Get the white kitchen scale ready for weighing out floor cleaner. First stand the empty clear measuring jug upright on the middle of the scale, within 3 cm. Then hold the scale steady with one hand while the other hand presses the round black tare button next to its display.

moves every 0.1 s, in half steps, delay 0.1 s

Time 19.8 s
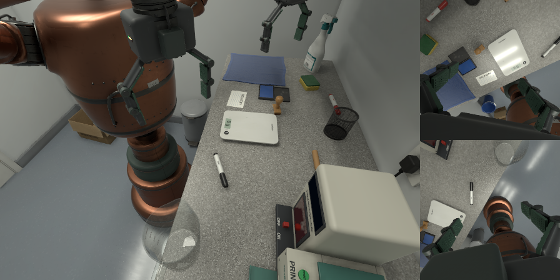C547 R480564333500600500417500445138e397515312 L555567415500600500417500445138e534508501

hold
R493504495497498495500
R483512483491494490500
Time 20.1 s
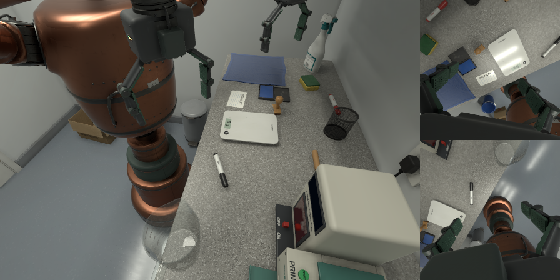C547 R480564333500600500417500445138e397515312 L555567415500600500417500445138e534508501

R470522471485490483500 L498498500
R460530459479486478500
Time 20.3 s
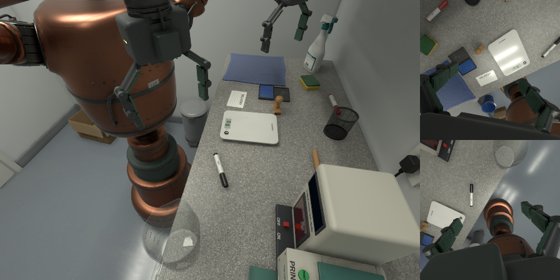C547 R478565331504600497418501443138e394515311 L555567415500600500417500445138e534508501

R453534454476484476500
R453534452476482474500
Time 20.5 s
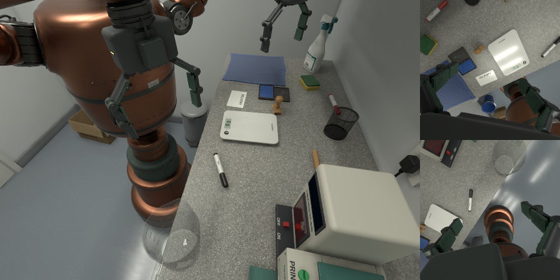C547 R474568327512599490421503439138e387516308 L555567414500600500417500445138e534508501

R453534452476482474500
R453536452476482474500
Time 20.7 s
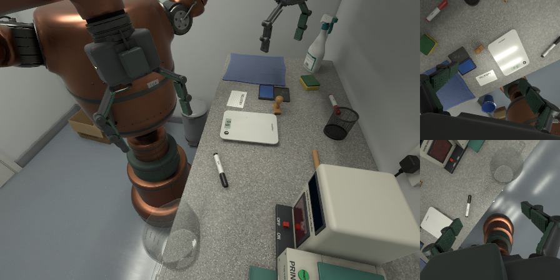C547 R470572323521596483425505434138e377517305 L555567414500600500417500445138e534508501

R451536451474482473500
R451536451474482473500
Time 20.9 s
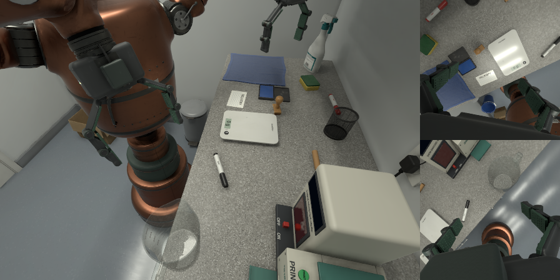C547 R466575318531592477430505429138e367520304 L555567414500600500417500445138e534508501

R453534452476482474500
R453536452476482474500e380528514
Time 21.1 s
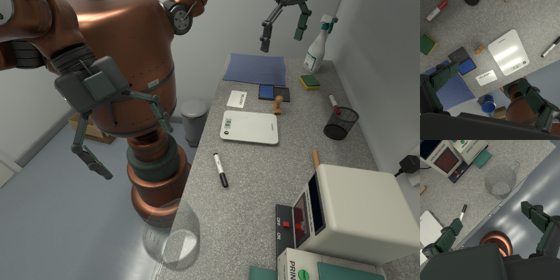C547 R461579313540587471434505425138e356523303 L555567414500600500417500445138e534508501

R453536452476484474500
R453536454474484473500
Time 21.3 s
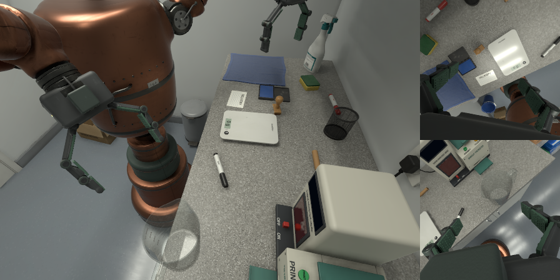C547 R457582309549580467439504421138e344526304 L555567414500600500417500445138e534508501

R465546452476484476500
R486560449479486478500
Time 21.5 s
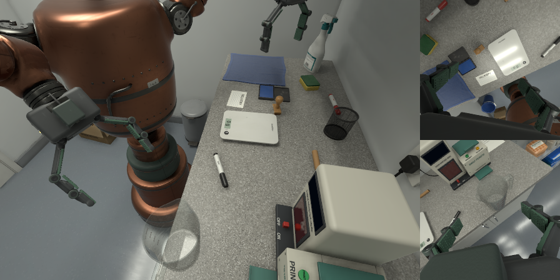C547 R453585304558573463444503417138e333529307 L555567414500600500417500445138e534508501

R506564454486490486500
R520556467
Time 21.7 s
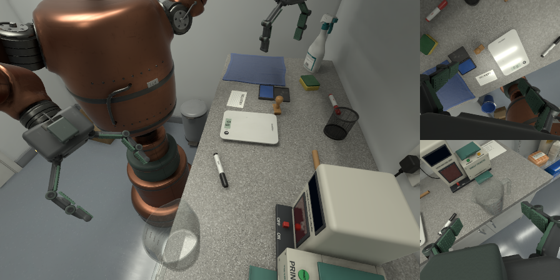C547 R452591299564566462448501415138e326532309 L555567415500600500417500445138e534508501

R519534481496498497500
R512516492
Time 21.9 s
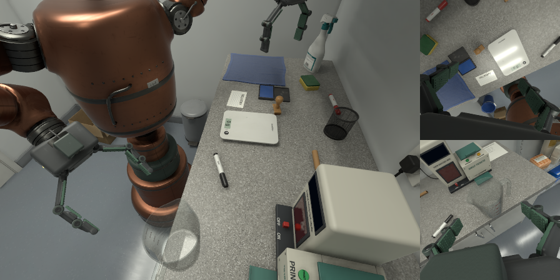C547 R454596296566565461449500414138e325536308 L555567414500600500417500445138e534508501

hold
hold
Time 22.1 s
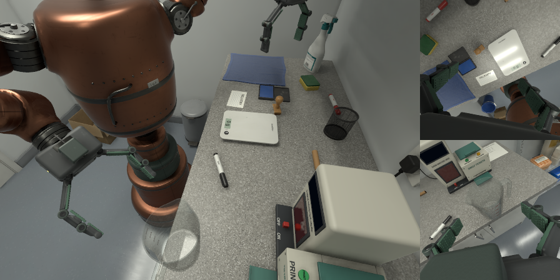C547 R455598296566564461450500414138e327537307 L555567414500600500417500445138e534508501

L500500500
hold
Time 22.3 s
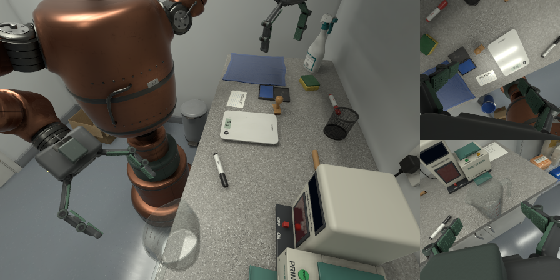C547 R454598296566564461449500414138e327537307 L555567414500600500417500445138e534508501

R511508496
R528524489
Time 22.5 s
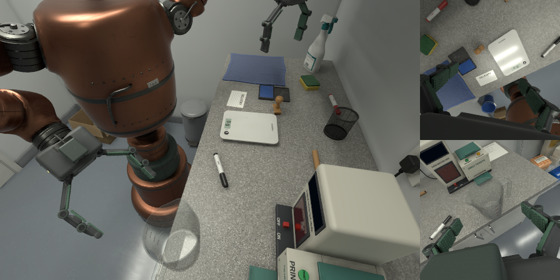C547 R455598296566564461449500414138e327537307 L555567414500600500417500445138e534508501

R550542480
R565556472
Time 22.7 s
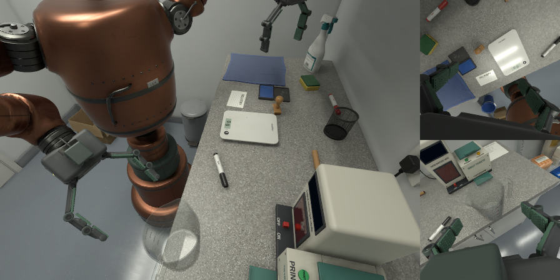C547 R458600295566564461449500414138e329539306 L555567415500600500417500445138e534508501

R570562469
R566562466e571542477
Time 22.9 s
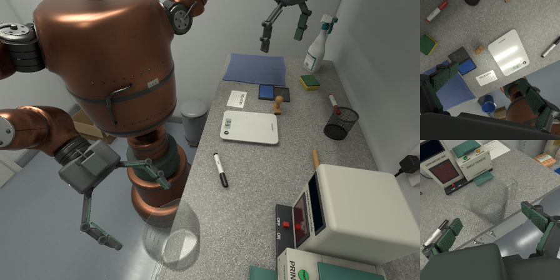C547 R464606292566564461449500414138e335542303 L555567414500600500417500445138e534508501

R558554467e562534482
R547544471
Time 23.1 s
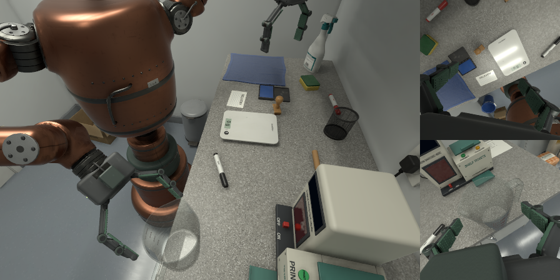C547 R471612289566564461449500414138e342547301 L555567414500600500417500445138e534508501

R538536478
R532526481
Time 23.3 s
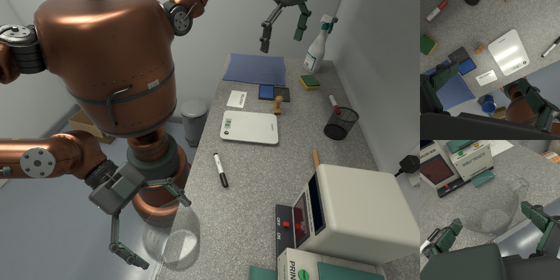C547 R475616286566564461449500414138e347550299 L555567414500600500417500445138e534509501

R520520487
hold
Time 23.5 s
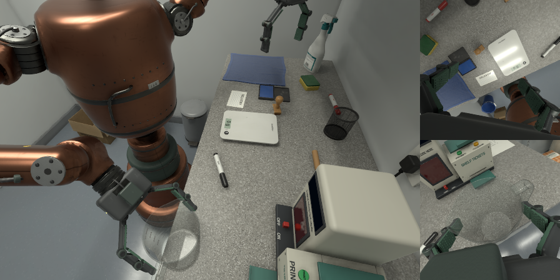C547 R478618284566564461449500414138e350552299 L555567414500600500417500445138e534509501

hold
hold
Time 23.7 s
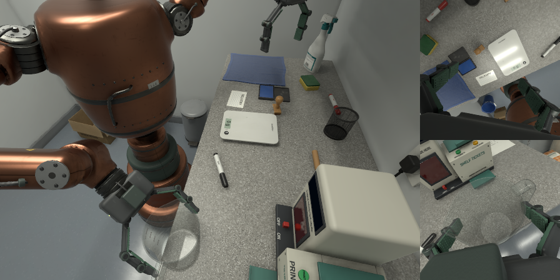C547 R478619284566564461449500414138e352553298 L555567414500600500417500445138e534509501

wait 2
R500500500500500500471
hold
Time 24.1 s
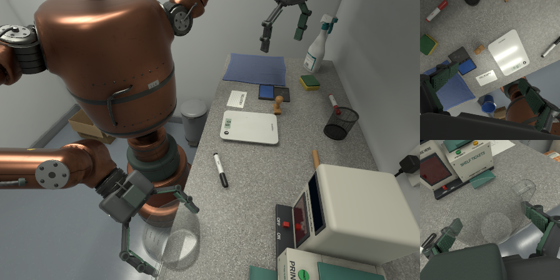C547 R478619284566564461449500414138e352553298 L555567414500600500417500445138e534509501

hold
hold
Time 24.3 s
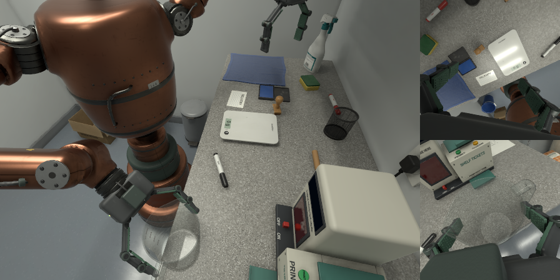C547 R479619284566564461449500414134e352553298 L555567414500600500417500445138e534509501

hold
hold
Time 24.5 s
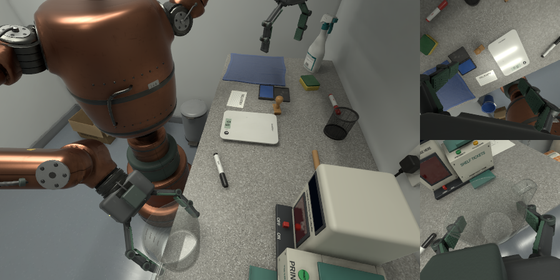C547 R479619284566564461449500414121e352553298 L555567414500600500417500445138e534509501

hold
hold
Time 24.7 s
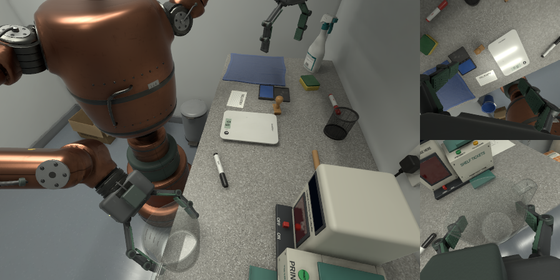C547 R478619284566564461449500414120e352553298 L555567414500600500417500445138e534509501

hold
R500488500
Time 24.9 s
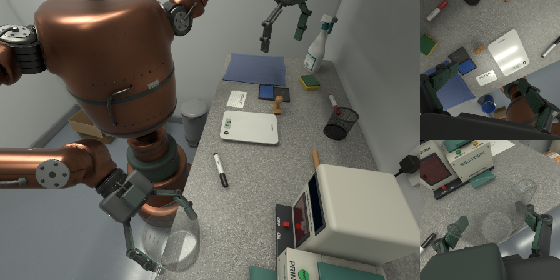C547 R478619284566564461449499414119e352553298 L555567414500600500417500445138e534509501

R500466502
R496440501
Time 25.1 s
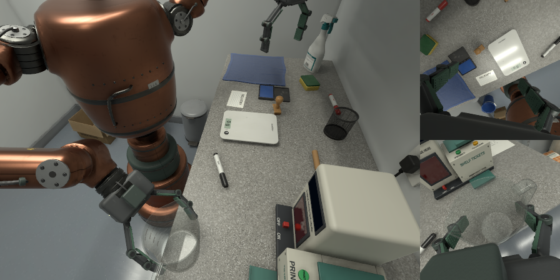C547 R478619284566564461449500414119e352553298 L555567414500600500417500445138e534509501

R493424505
R489428506
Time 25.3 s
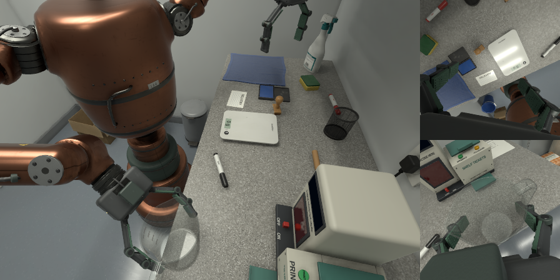C547 R478614284566564461449500414119e351550299 L555567414500600500417500445138e534509501

R491440507
R493462503
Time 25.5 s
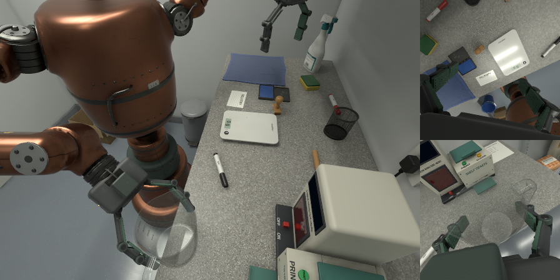C547 R477607285566564461449500414119e349546299 L555567414500600500417500445138e534509501

hold
hold
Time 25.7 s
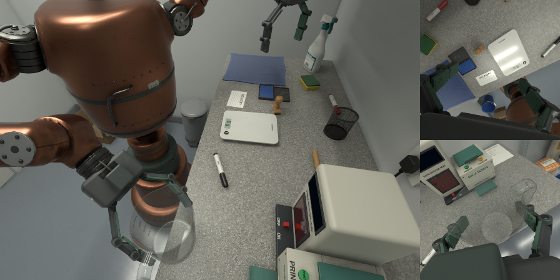C547 R477603285566564461449500414119e348544300 L555567414500600500417500445138e534509501

hold
R512498524500494500500 L481520505500496502460
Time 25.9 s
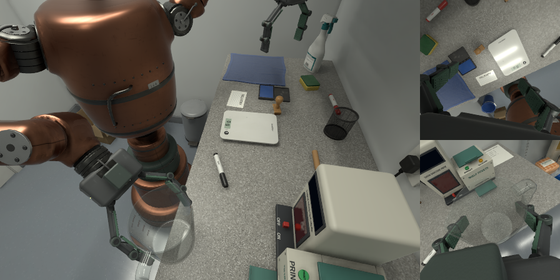C547 R477602285566564461449500414119e348543300 L555567414500600500417500445138e534509501

R526498549500490500500 L462542510499492506460
R540498574500484500500 L445564513500488510460
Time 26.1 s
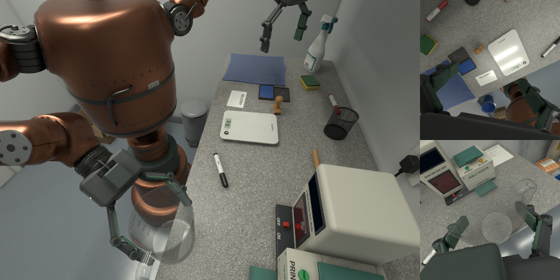C547 R477602286566564462450500413119e348543300 L554568414500600500417500444137e535510502

R545498585500482500500 L440574516502484512460e560632516
R549500593500478500500 L438576518501478516460e553642513
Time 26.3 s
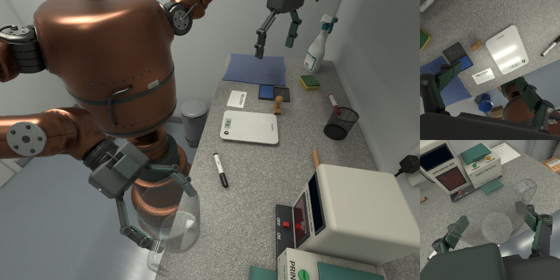C547 R481602292568564465454500411119e352544299 L549573416497600500419497441125e539518504

R552500600500476500500 L438572520500470522460e534630516
R555500607500474500500 L448560522502466527460e515606521
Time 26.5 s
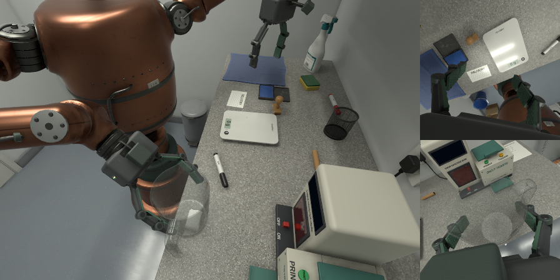C547 R485602301570564469460500408119e356544298 L544580417492600500423494436107e545532505

R557498609500474500500 L461546518502466527460
R557498609500474500500 L473536516502466527460e494556525
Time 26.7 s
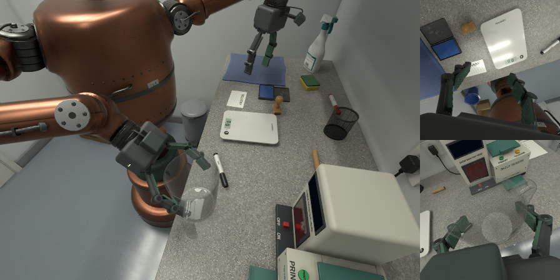C547 R491602310572564475468500405119e362544298 L538587419485599499432488428089e546543507

R557498609500476500500 L477528514502466527460e487536530
R555498609500476500500 L479524515502464527460e485540532
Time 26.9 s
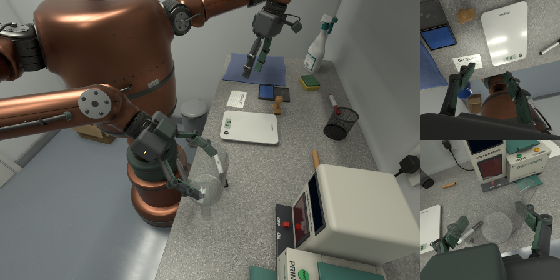C547 R496602321574564481476500403119e369545298 L535590420476597497441483421071e546550509

R555498609500474498500 L479522515502466525460
R555500609502474498500 L481526515502466525460
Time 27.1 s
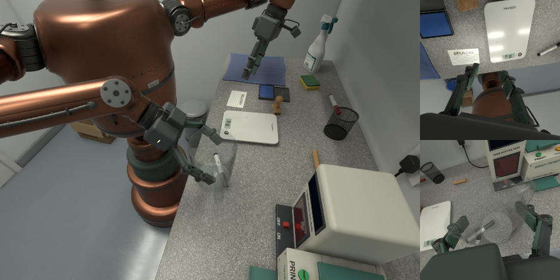C547 R502602331575565487483500401119e376545299 L533593422469595494453479414053e545553512

R557500607502474500500 L482524513502466525460
R557498609500474500500 L480524513502466527465
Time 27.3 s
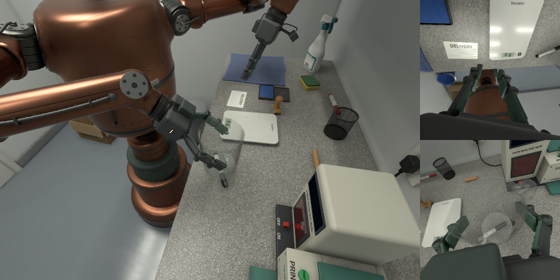C547 R507602341576564494492500400119e383546300 L532595423462592491464476410035e543558515

R557498609500474500500 L482524513500466524500
R555500609500476498500 L482524513500464524500
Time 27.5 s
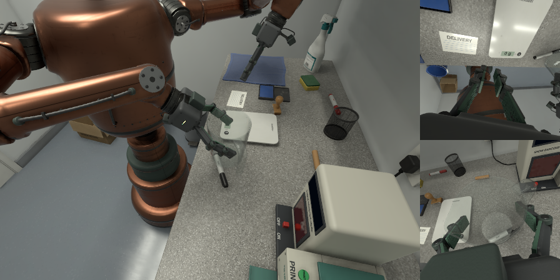C547 R513602351576565500500500400119e391547302 L530597424456589486477474406017e541564517

R555500607500476498500 L480524513502464525500
R555502609500476498500 L480524513502466527500
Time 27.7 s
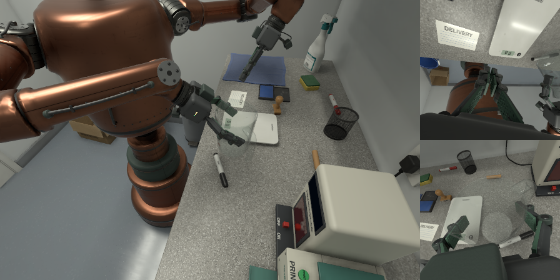C547 R518603361576565506508500400119e399547304 L529600426451585481490473404000e538569521

R555504609500474500500 L482524513502466527500
R553504606500474500500 L482524513500466524500
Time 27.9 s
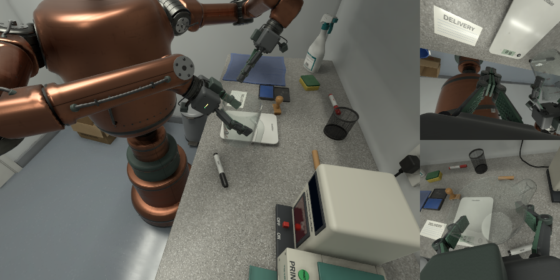C547 R523603371576564512516500401119e407548308 L527602427446581476503473404000e535574524

R552504604500476500500 L481524515502466525500
R544504588500480498500 L480522513502466525500
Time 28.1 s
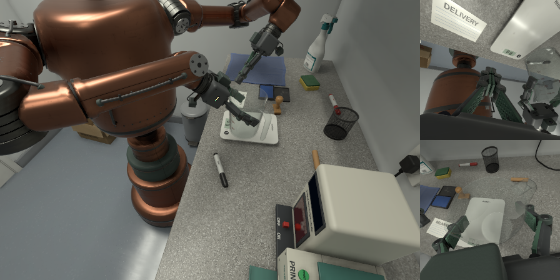C547 R529603382574565519525500403119e415548312 L525604428443576469517474405000e530578528

R533502568500484498500 L482522513502466525500
R520500540500490498500 L484520510501470520500
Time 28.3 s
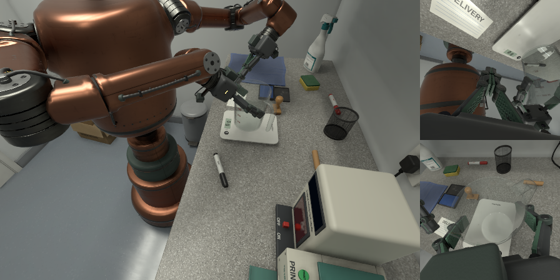C547 R533604391572565524531500405119e422549317 L523607430440571463529477407000e525582532

R507498517 L487514508499478516500
L491508505500488510500
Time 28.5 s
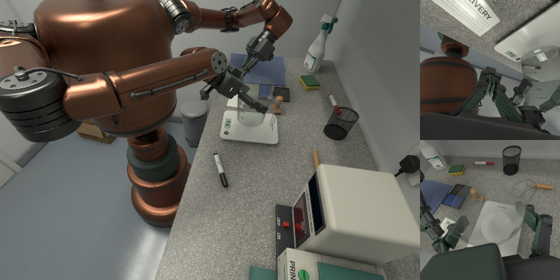C547 R536604396571565527535500406119e425550319 L522609431439567457541480411000e520585535

L496504501501494504500
hold
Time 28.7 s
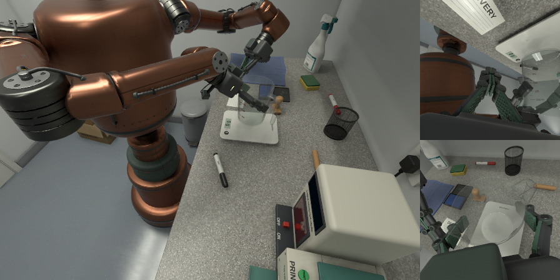C547 R536604396572564527536500407119e425550320 L521610431439564454546481413000e517587537

hold
hold
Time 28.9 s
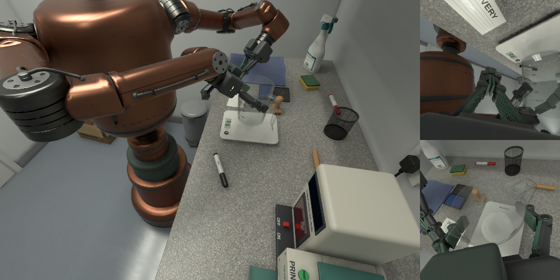C547 R536604396572564527536500407119e425550320 L521610431439564453547482414000e517587537

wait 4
R502516498
R504534499
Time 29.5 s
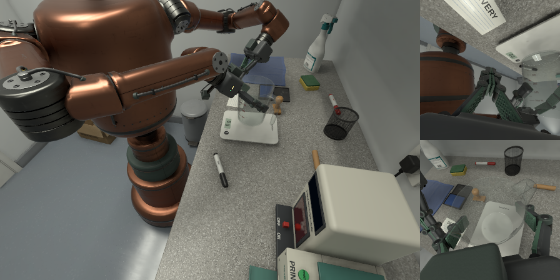C547 R536604396572564527535500407119e425550320 L521610431439564454547482413000e517587537

R506548499
R506544501
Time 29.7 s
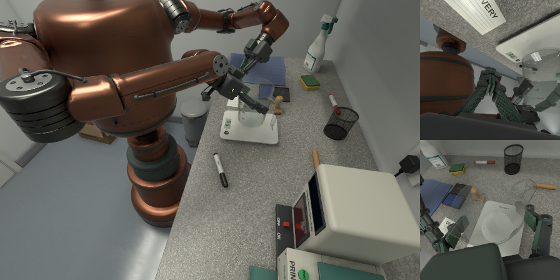C547 R537607396572564527535500406119e426552320 L521610431439564454547482413000e517587537

R502534500
R500522500
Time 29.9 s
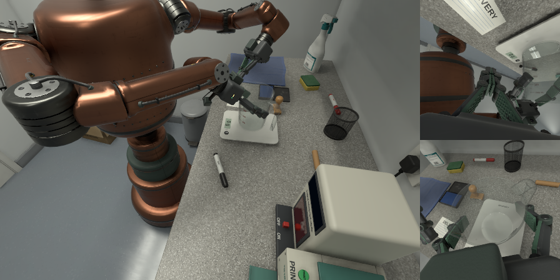C547 R537612396572564527536500407119e426555320 L521610431439564454547482413000e517587537

R498510500
hold
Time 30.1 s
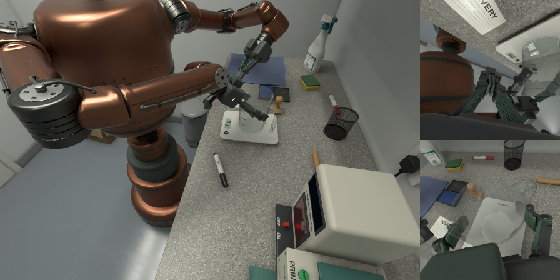C547 R538614396572564527535500407119e426556321 L521610431439564454547482413000e517587537

hold
hold
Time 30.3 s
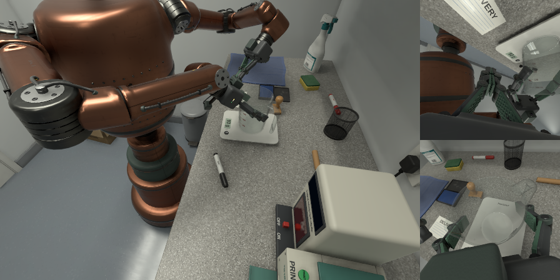C547 R538615396572564527535500407119e426556321 L521610431439564454547482413000e517587537

R498502500500500500518
R498500500
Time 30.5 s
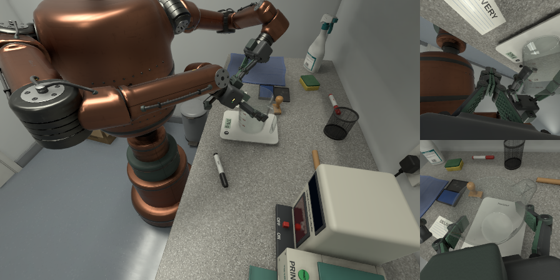C547 R538615396572564527536500407119e426556321 L521610431439564454547482413000e517587537

hold
hold
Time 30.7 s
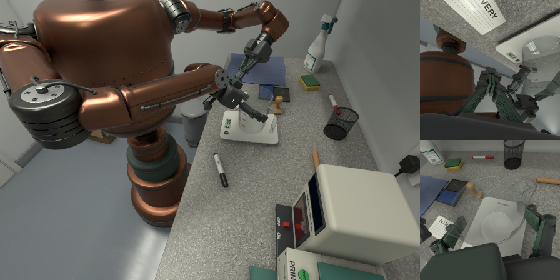C547 R538615396572564527536499407128e426556321 L521610431439564454547482413000e517587537

hold
hold
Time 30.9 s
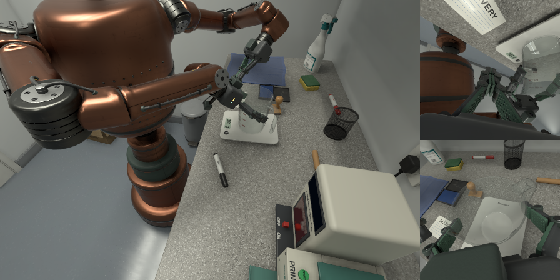C547 R537615396572564527536500407138e426556321 L521610431439564454547482413000e517587537

R498496498
R483486493
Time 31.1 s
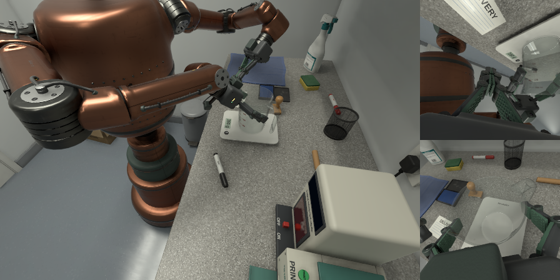C547 R538615396572564527536500407138e426556321 L521610431439564454547482413000e517587537

R465470488
R447452479
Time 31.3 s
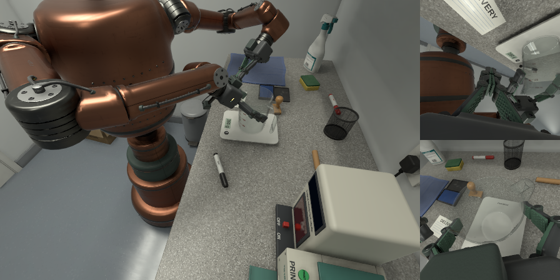C547 R536613395572564527535500406138e426556320 L521610431439564454547482413000e517587537

R433440475
R428436472
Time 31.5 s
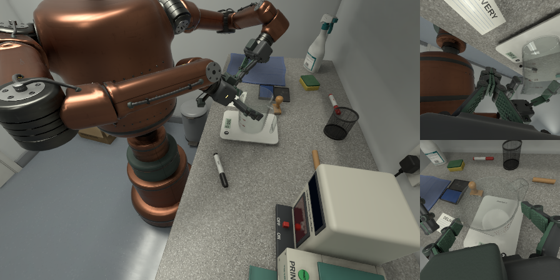C547 R531609393572564527535500406138e422553317 L521610431439564454547482413000e517587537

R429438474
R444450481
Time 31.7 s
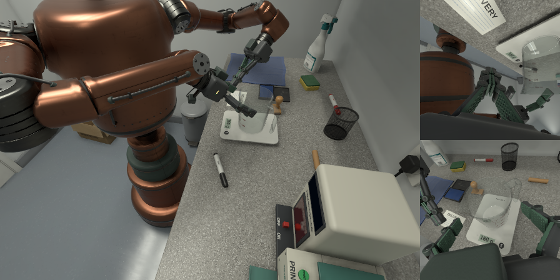C547 R524603391572564527535499406138e416549313 L521610431439564454547482413000e517587537

R460464487
R479482492
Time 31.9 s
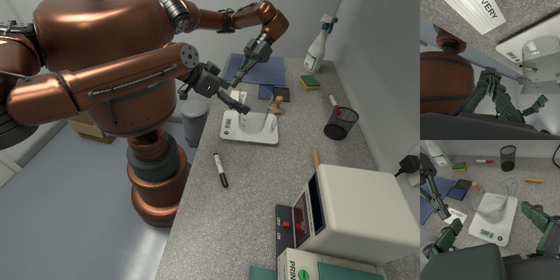C547 R519598389572564527535499406138e411545310 L521610431439564454547482413000e517587537

R490492496
hold
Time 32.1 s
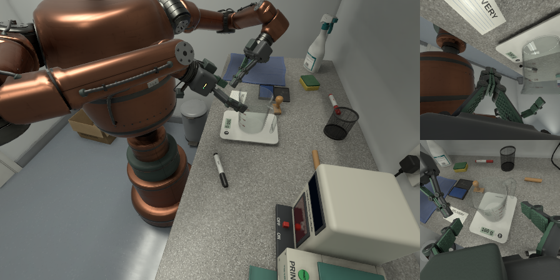C547 R517597388572564527535500406138e409544309 L521610431439564454547482413000e517587537

hold
R498506500499502508460 L496508487
R494516497498504514460 L492516472
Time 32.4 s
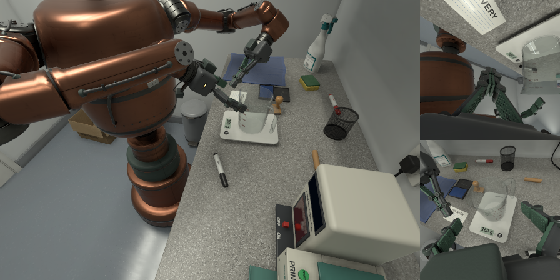C547 R517596388572564527536500407138e409544309 L521610431439564454547482413000e517587537

R493528495494506521460 L489528456
R491536494492508525460 L489536443
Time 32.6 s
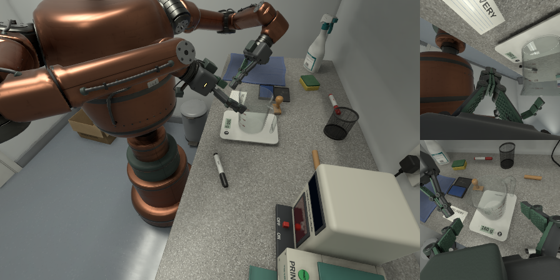C547 R517598388569567526534500406134e410542310 L520611429439564454547482413000e518587536

R489538494491510529460 L486542437
R489540494491512531460 L488544439
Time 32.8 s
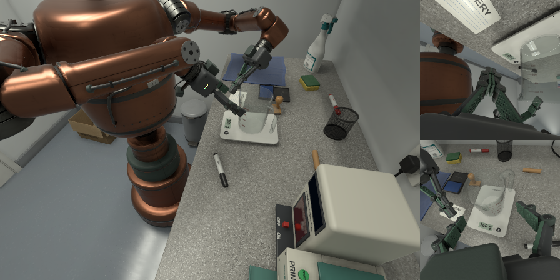C547 R516601387565573523532501405119e412541311 L519615424439564454546482413000e521588533

R489540494490512533460 L489548456
R489542492490510533460 L494550475
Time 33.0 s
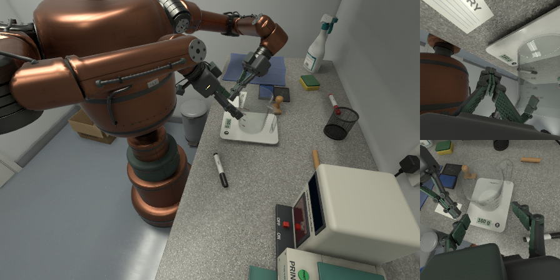C547 R515605387558580518528501404100e416539314 L518619418439564454546482413000e524589530

R489542494491510531460 L496546489e493526495
R489546494491510529460 L499540496
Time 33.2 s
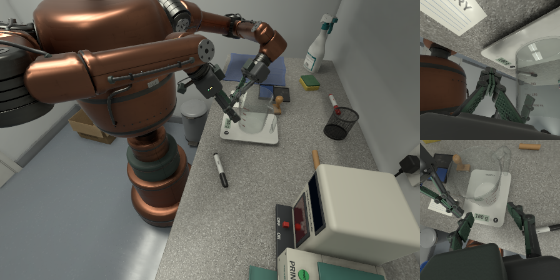C547 R514609386549586514525501403082e420538317 L517624415439564454546482413000e525590528

R489556494492508523460 L500530498
R493564495495506517460 L500522500
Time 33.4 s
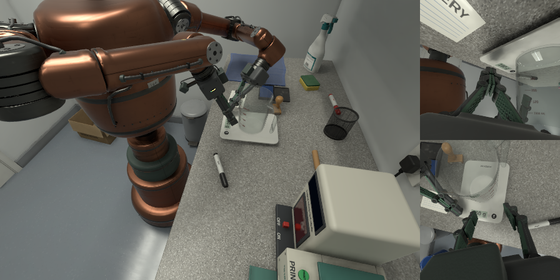C547 R513613386541591510522501402064e424538320 L517628415439564454546482413000e524593528

R494560497498504510460 L500516500
R498544500499502504460 L498514500
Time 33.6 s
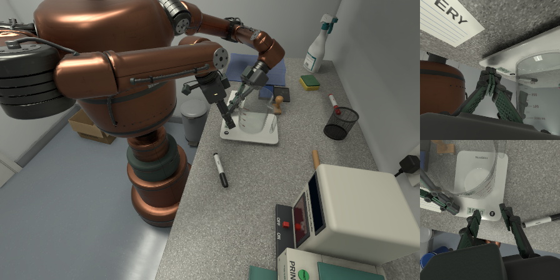C547 R512619385535593507520500402046e427540322 L518630414439564454547482413000e524593528

R498524500500500502463
hold
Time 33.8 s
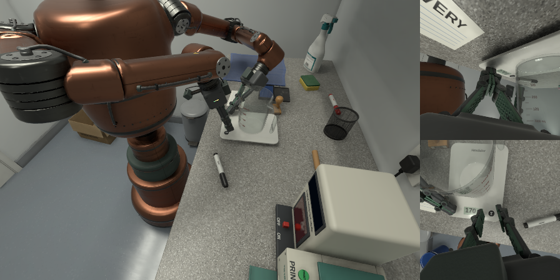C547 R512624385534594507519500402028e428543322 L518631414439564453547482413000e524594528

R500502500500500500500
hold
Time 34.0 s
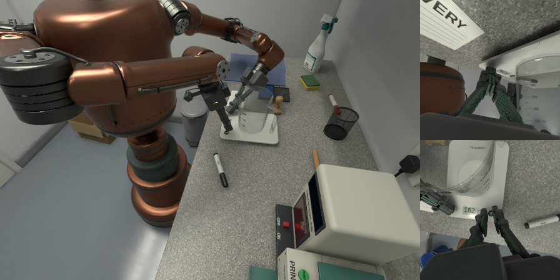C547 R512625385533594507519500402010e428543323 L518631414439564453547481414000e523594528

hold
R498512500
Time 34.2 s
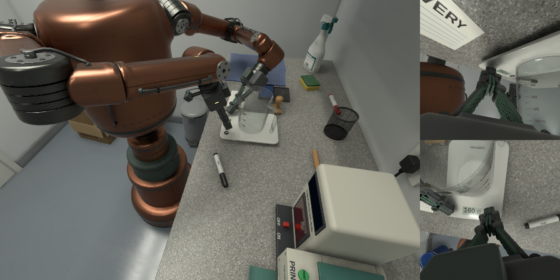C547 R512625385533594507519500402000e428543323 L518631414439564453547481414000e523594528

R498526500
R498532500
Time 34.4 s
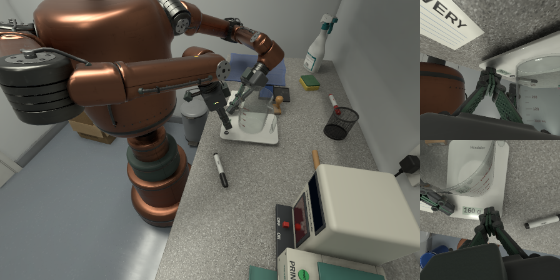C547 R512625385533594507519500402000e428544323 L518631414439564453547481414000e523594528

R500528498
R500522498
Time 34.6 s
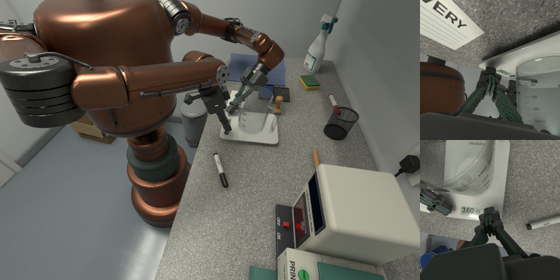C547 R512629385533594507519500402000e428545323 L518631414439564453547481414000e523594528

R498518500
R498510500
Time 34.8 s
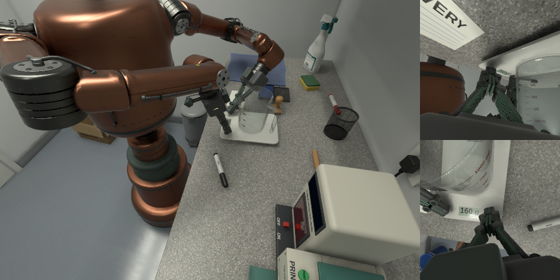C547 R512631385533594507519500402000e429547323 L518631414439564453547481414000e523594528

hold
R498500500
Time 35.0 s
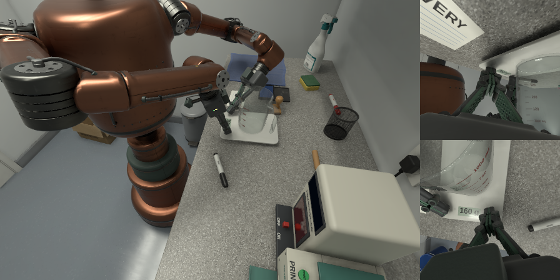C547 R512631385534594507519500402000e429547323 L518631414439564453547481414000e523594528

R498492500
R500480500
R500470500
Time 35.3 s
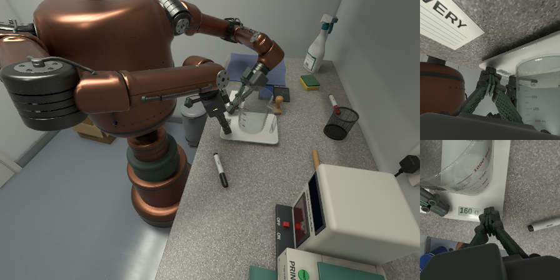C547 R512631385534594507519500402000e428547323 L518631414439564453547481414000e523594528

R498462498
R494458497
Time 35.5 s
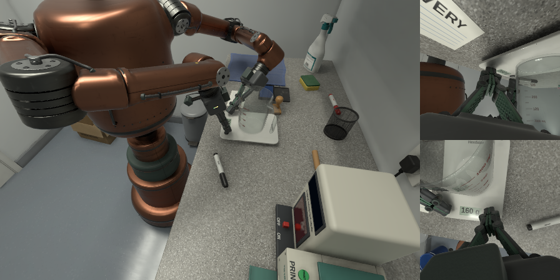C547 R512628385533594507519500402000e428545323 L518631414439564453547481414000e523594528

R491458494
R487462494
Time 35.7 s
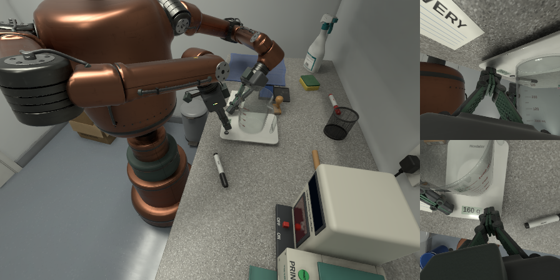C547 R511625385534594507519500402000e427543322 L518631414439564453547481414000e523594528

R487470492
R489476494
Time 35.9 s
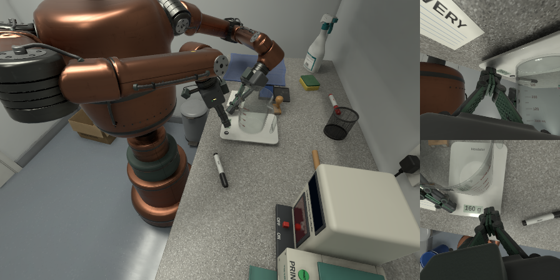C547 R510621384534594507519500402000e426541321 L518631414439564453547481414000e523594528

R492480497
R494484497 L498502500
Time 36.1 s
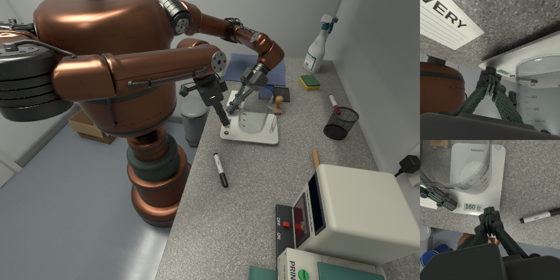C547 R509619384534594507519500402000e425540321 L518631414439564453547481414000e523594528

L498490500
L498474500
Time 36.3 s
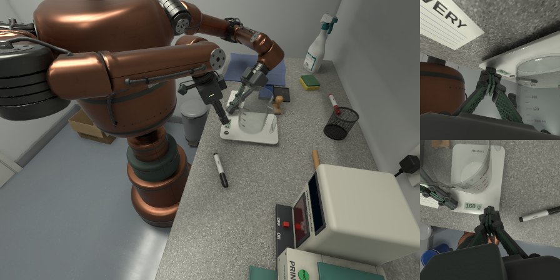C547 R509617383534594507519500402000e424539320 L518631414439564453547482414000e523594528

L498464500
L498466502
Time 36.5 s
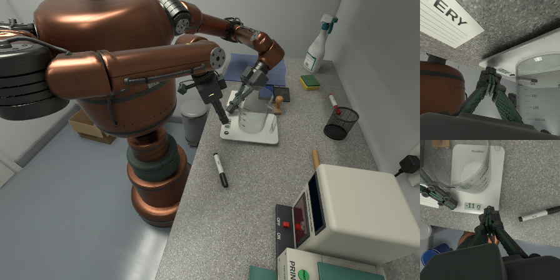C547 R509617383533594507519500402000e424538320 L517629414439564454547482414000e524593528

L498478502
hold
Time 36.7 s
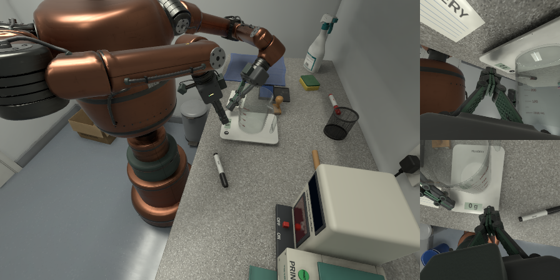C547 R509616383533594507519500402000e424538320 L517626414439565454547482413000e525592528

hold
hold
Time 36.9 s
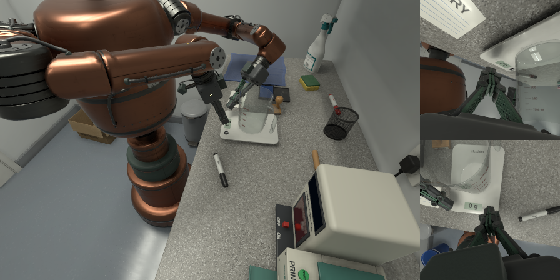C547 R509617383533594507519500402000e424538320 L517625415439565454547482413000e525591528

R494488497500500500540 L500486512500500500540
R489478494500500500540 L502468527500500500540
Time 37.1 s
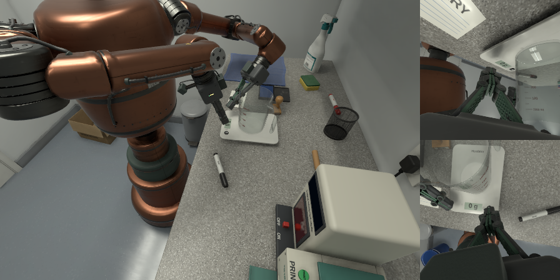C547 R509617383533594507519500402000e424538320 L517625415439564454547482413000e525591528

R483462491500500500540 L505446545500500500540
R479456490500500500540 L505434558500500500540
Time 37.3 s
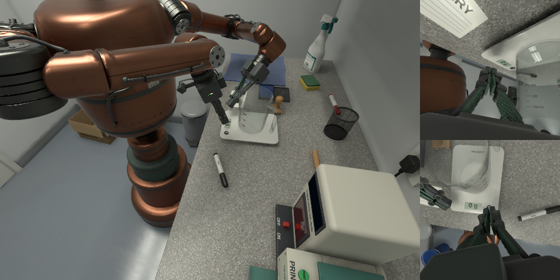C547 R508615383533594507519500402006e423537320 L518622417439564453547482414004e524590530

R477448490500500500540 L506426564500500500540
R476446488500500500540 L505424566500502502540
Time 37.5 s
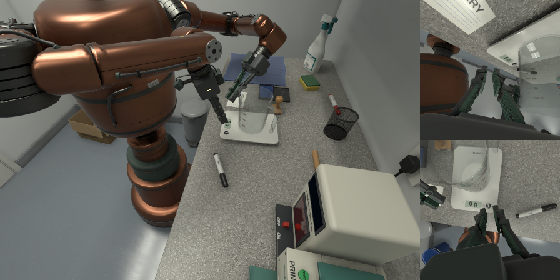C547 R506611382533594507519500402023e421535319 L518616422440565453547481414021e521588533

R478448488500500500540 L504426563500502502540
R479456490500500500540 L503432557500502502540
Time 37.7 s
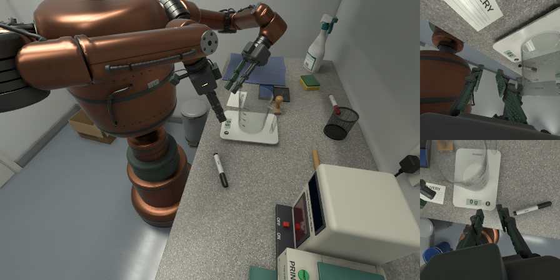C547 R504606381534594507519500402041e419532317 L519609428440565453547481414038e518586536

R485468493500500500540 L503446545500502500540
R489478494500500500540 L503462533500502502540
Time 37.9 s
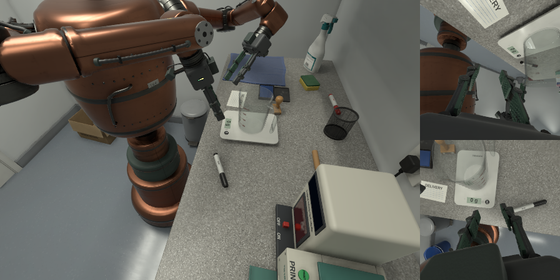C547 R502601380534594507519500402059e416530316 L519603434440565453547481414056e515585539

R494488497500500500540 L501478518500502502540
R498494498500500500540 L501492508502502502540
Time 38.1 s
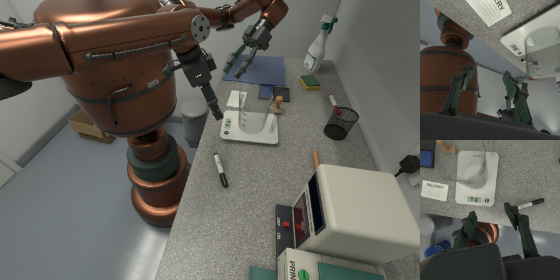C547 R501599379534594507519500402076e415529316 L520599437440565453547481414074e514584540

R500498500500500502540 L500498502502500500540
R500498500500500500540 L500500500500500500540
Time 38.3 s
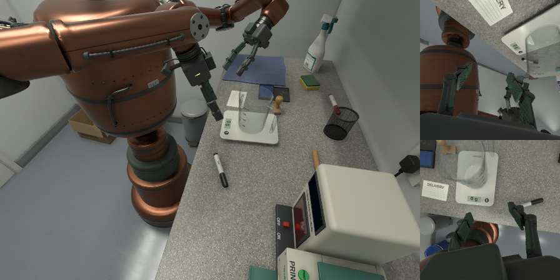C547 R501598379534594507519500402094e415529316 L520598438439564453547481414092e514584540

R500500500500500500535 L498500500500500500537
L498500500
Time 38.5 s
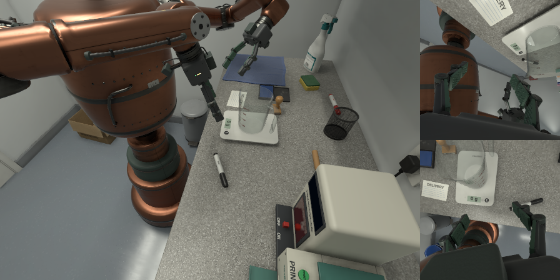C547 R501598379533594507519500402112e415528316 L520598438440564453547481414110e514583540

hold
hold
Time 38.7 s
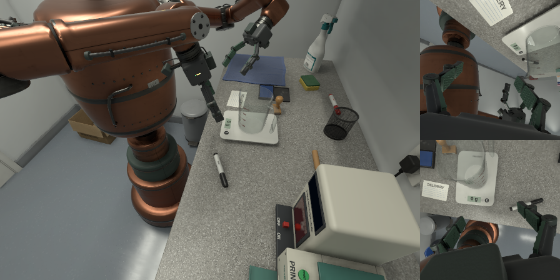C547 R501598379534594507519500402130e415529316 L520598438439564453547481413128e514583540

hold
hold
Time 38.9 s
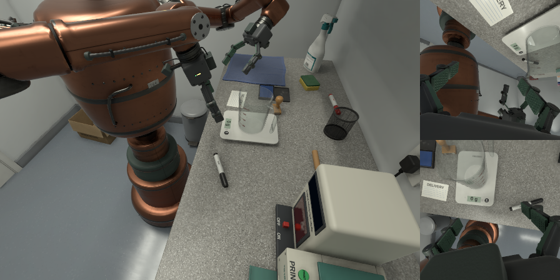C547 R501598379534594507519500402138e415529316 L520598438439564454547482413138e514583540

hold
hold
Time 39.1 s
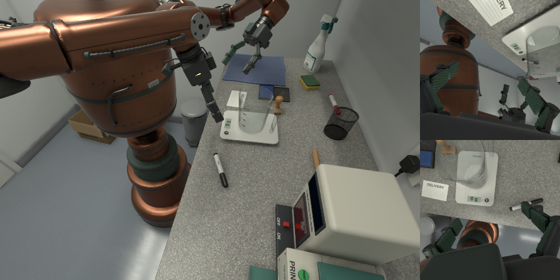C547 R501598379534594507519500402138e415529316 L520598438439564454547482413138e514583540

hold
hold
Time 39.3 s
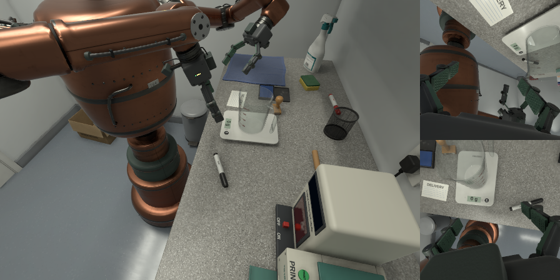C547 R501598379534594507519500402138e415529316 L520598438439564454547482413138e514583540

hold
hold
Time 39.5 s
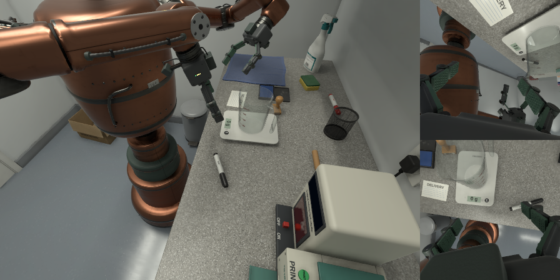C547 R501598379534594507519500402138e415529316 L520598438439564454547482413138e514583540

hold
hold
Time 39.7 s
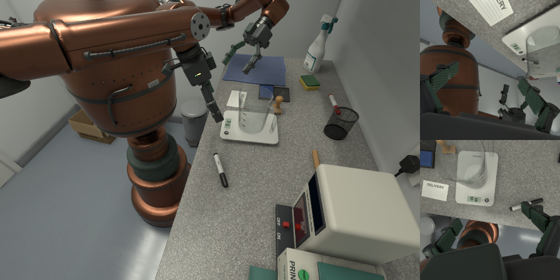C547 R501598379534594507519500402138e415529316 L520598438439564454547482413138e514583540

done
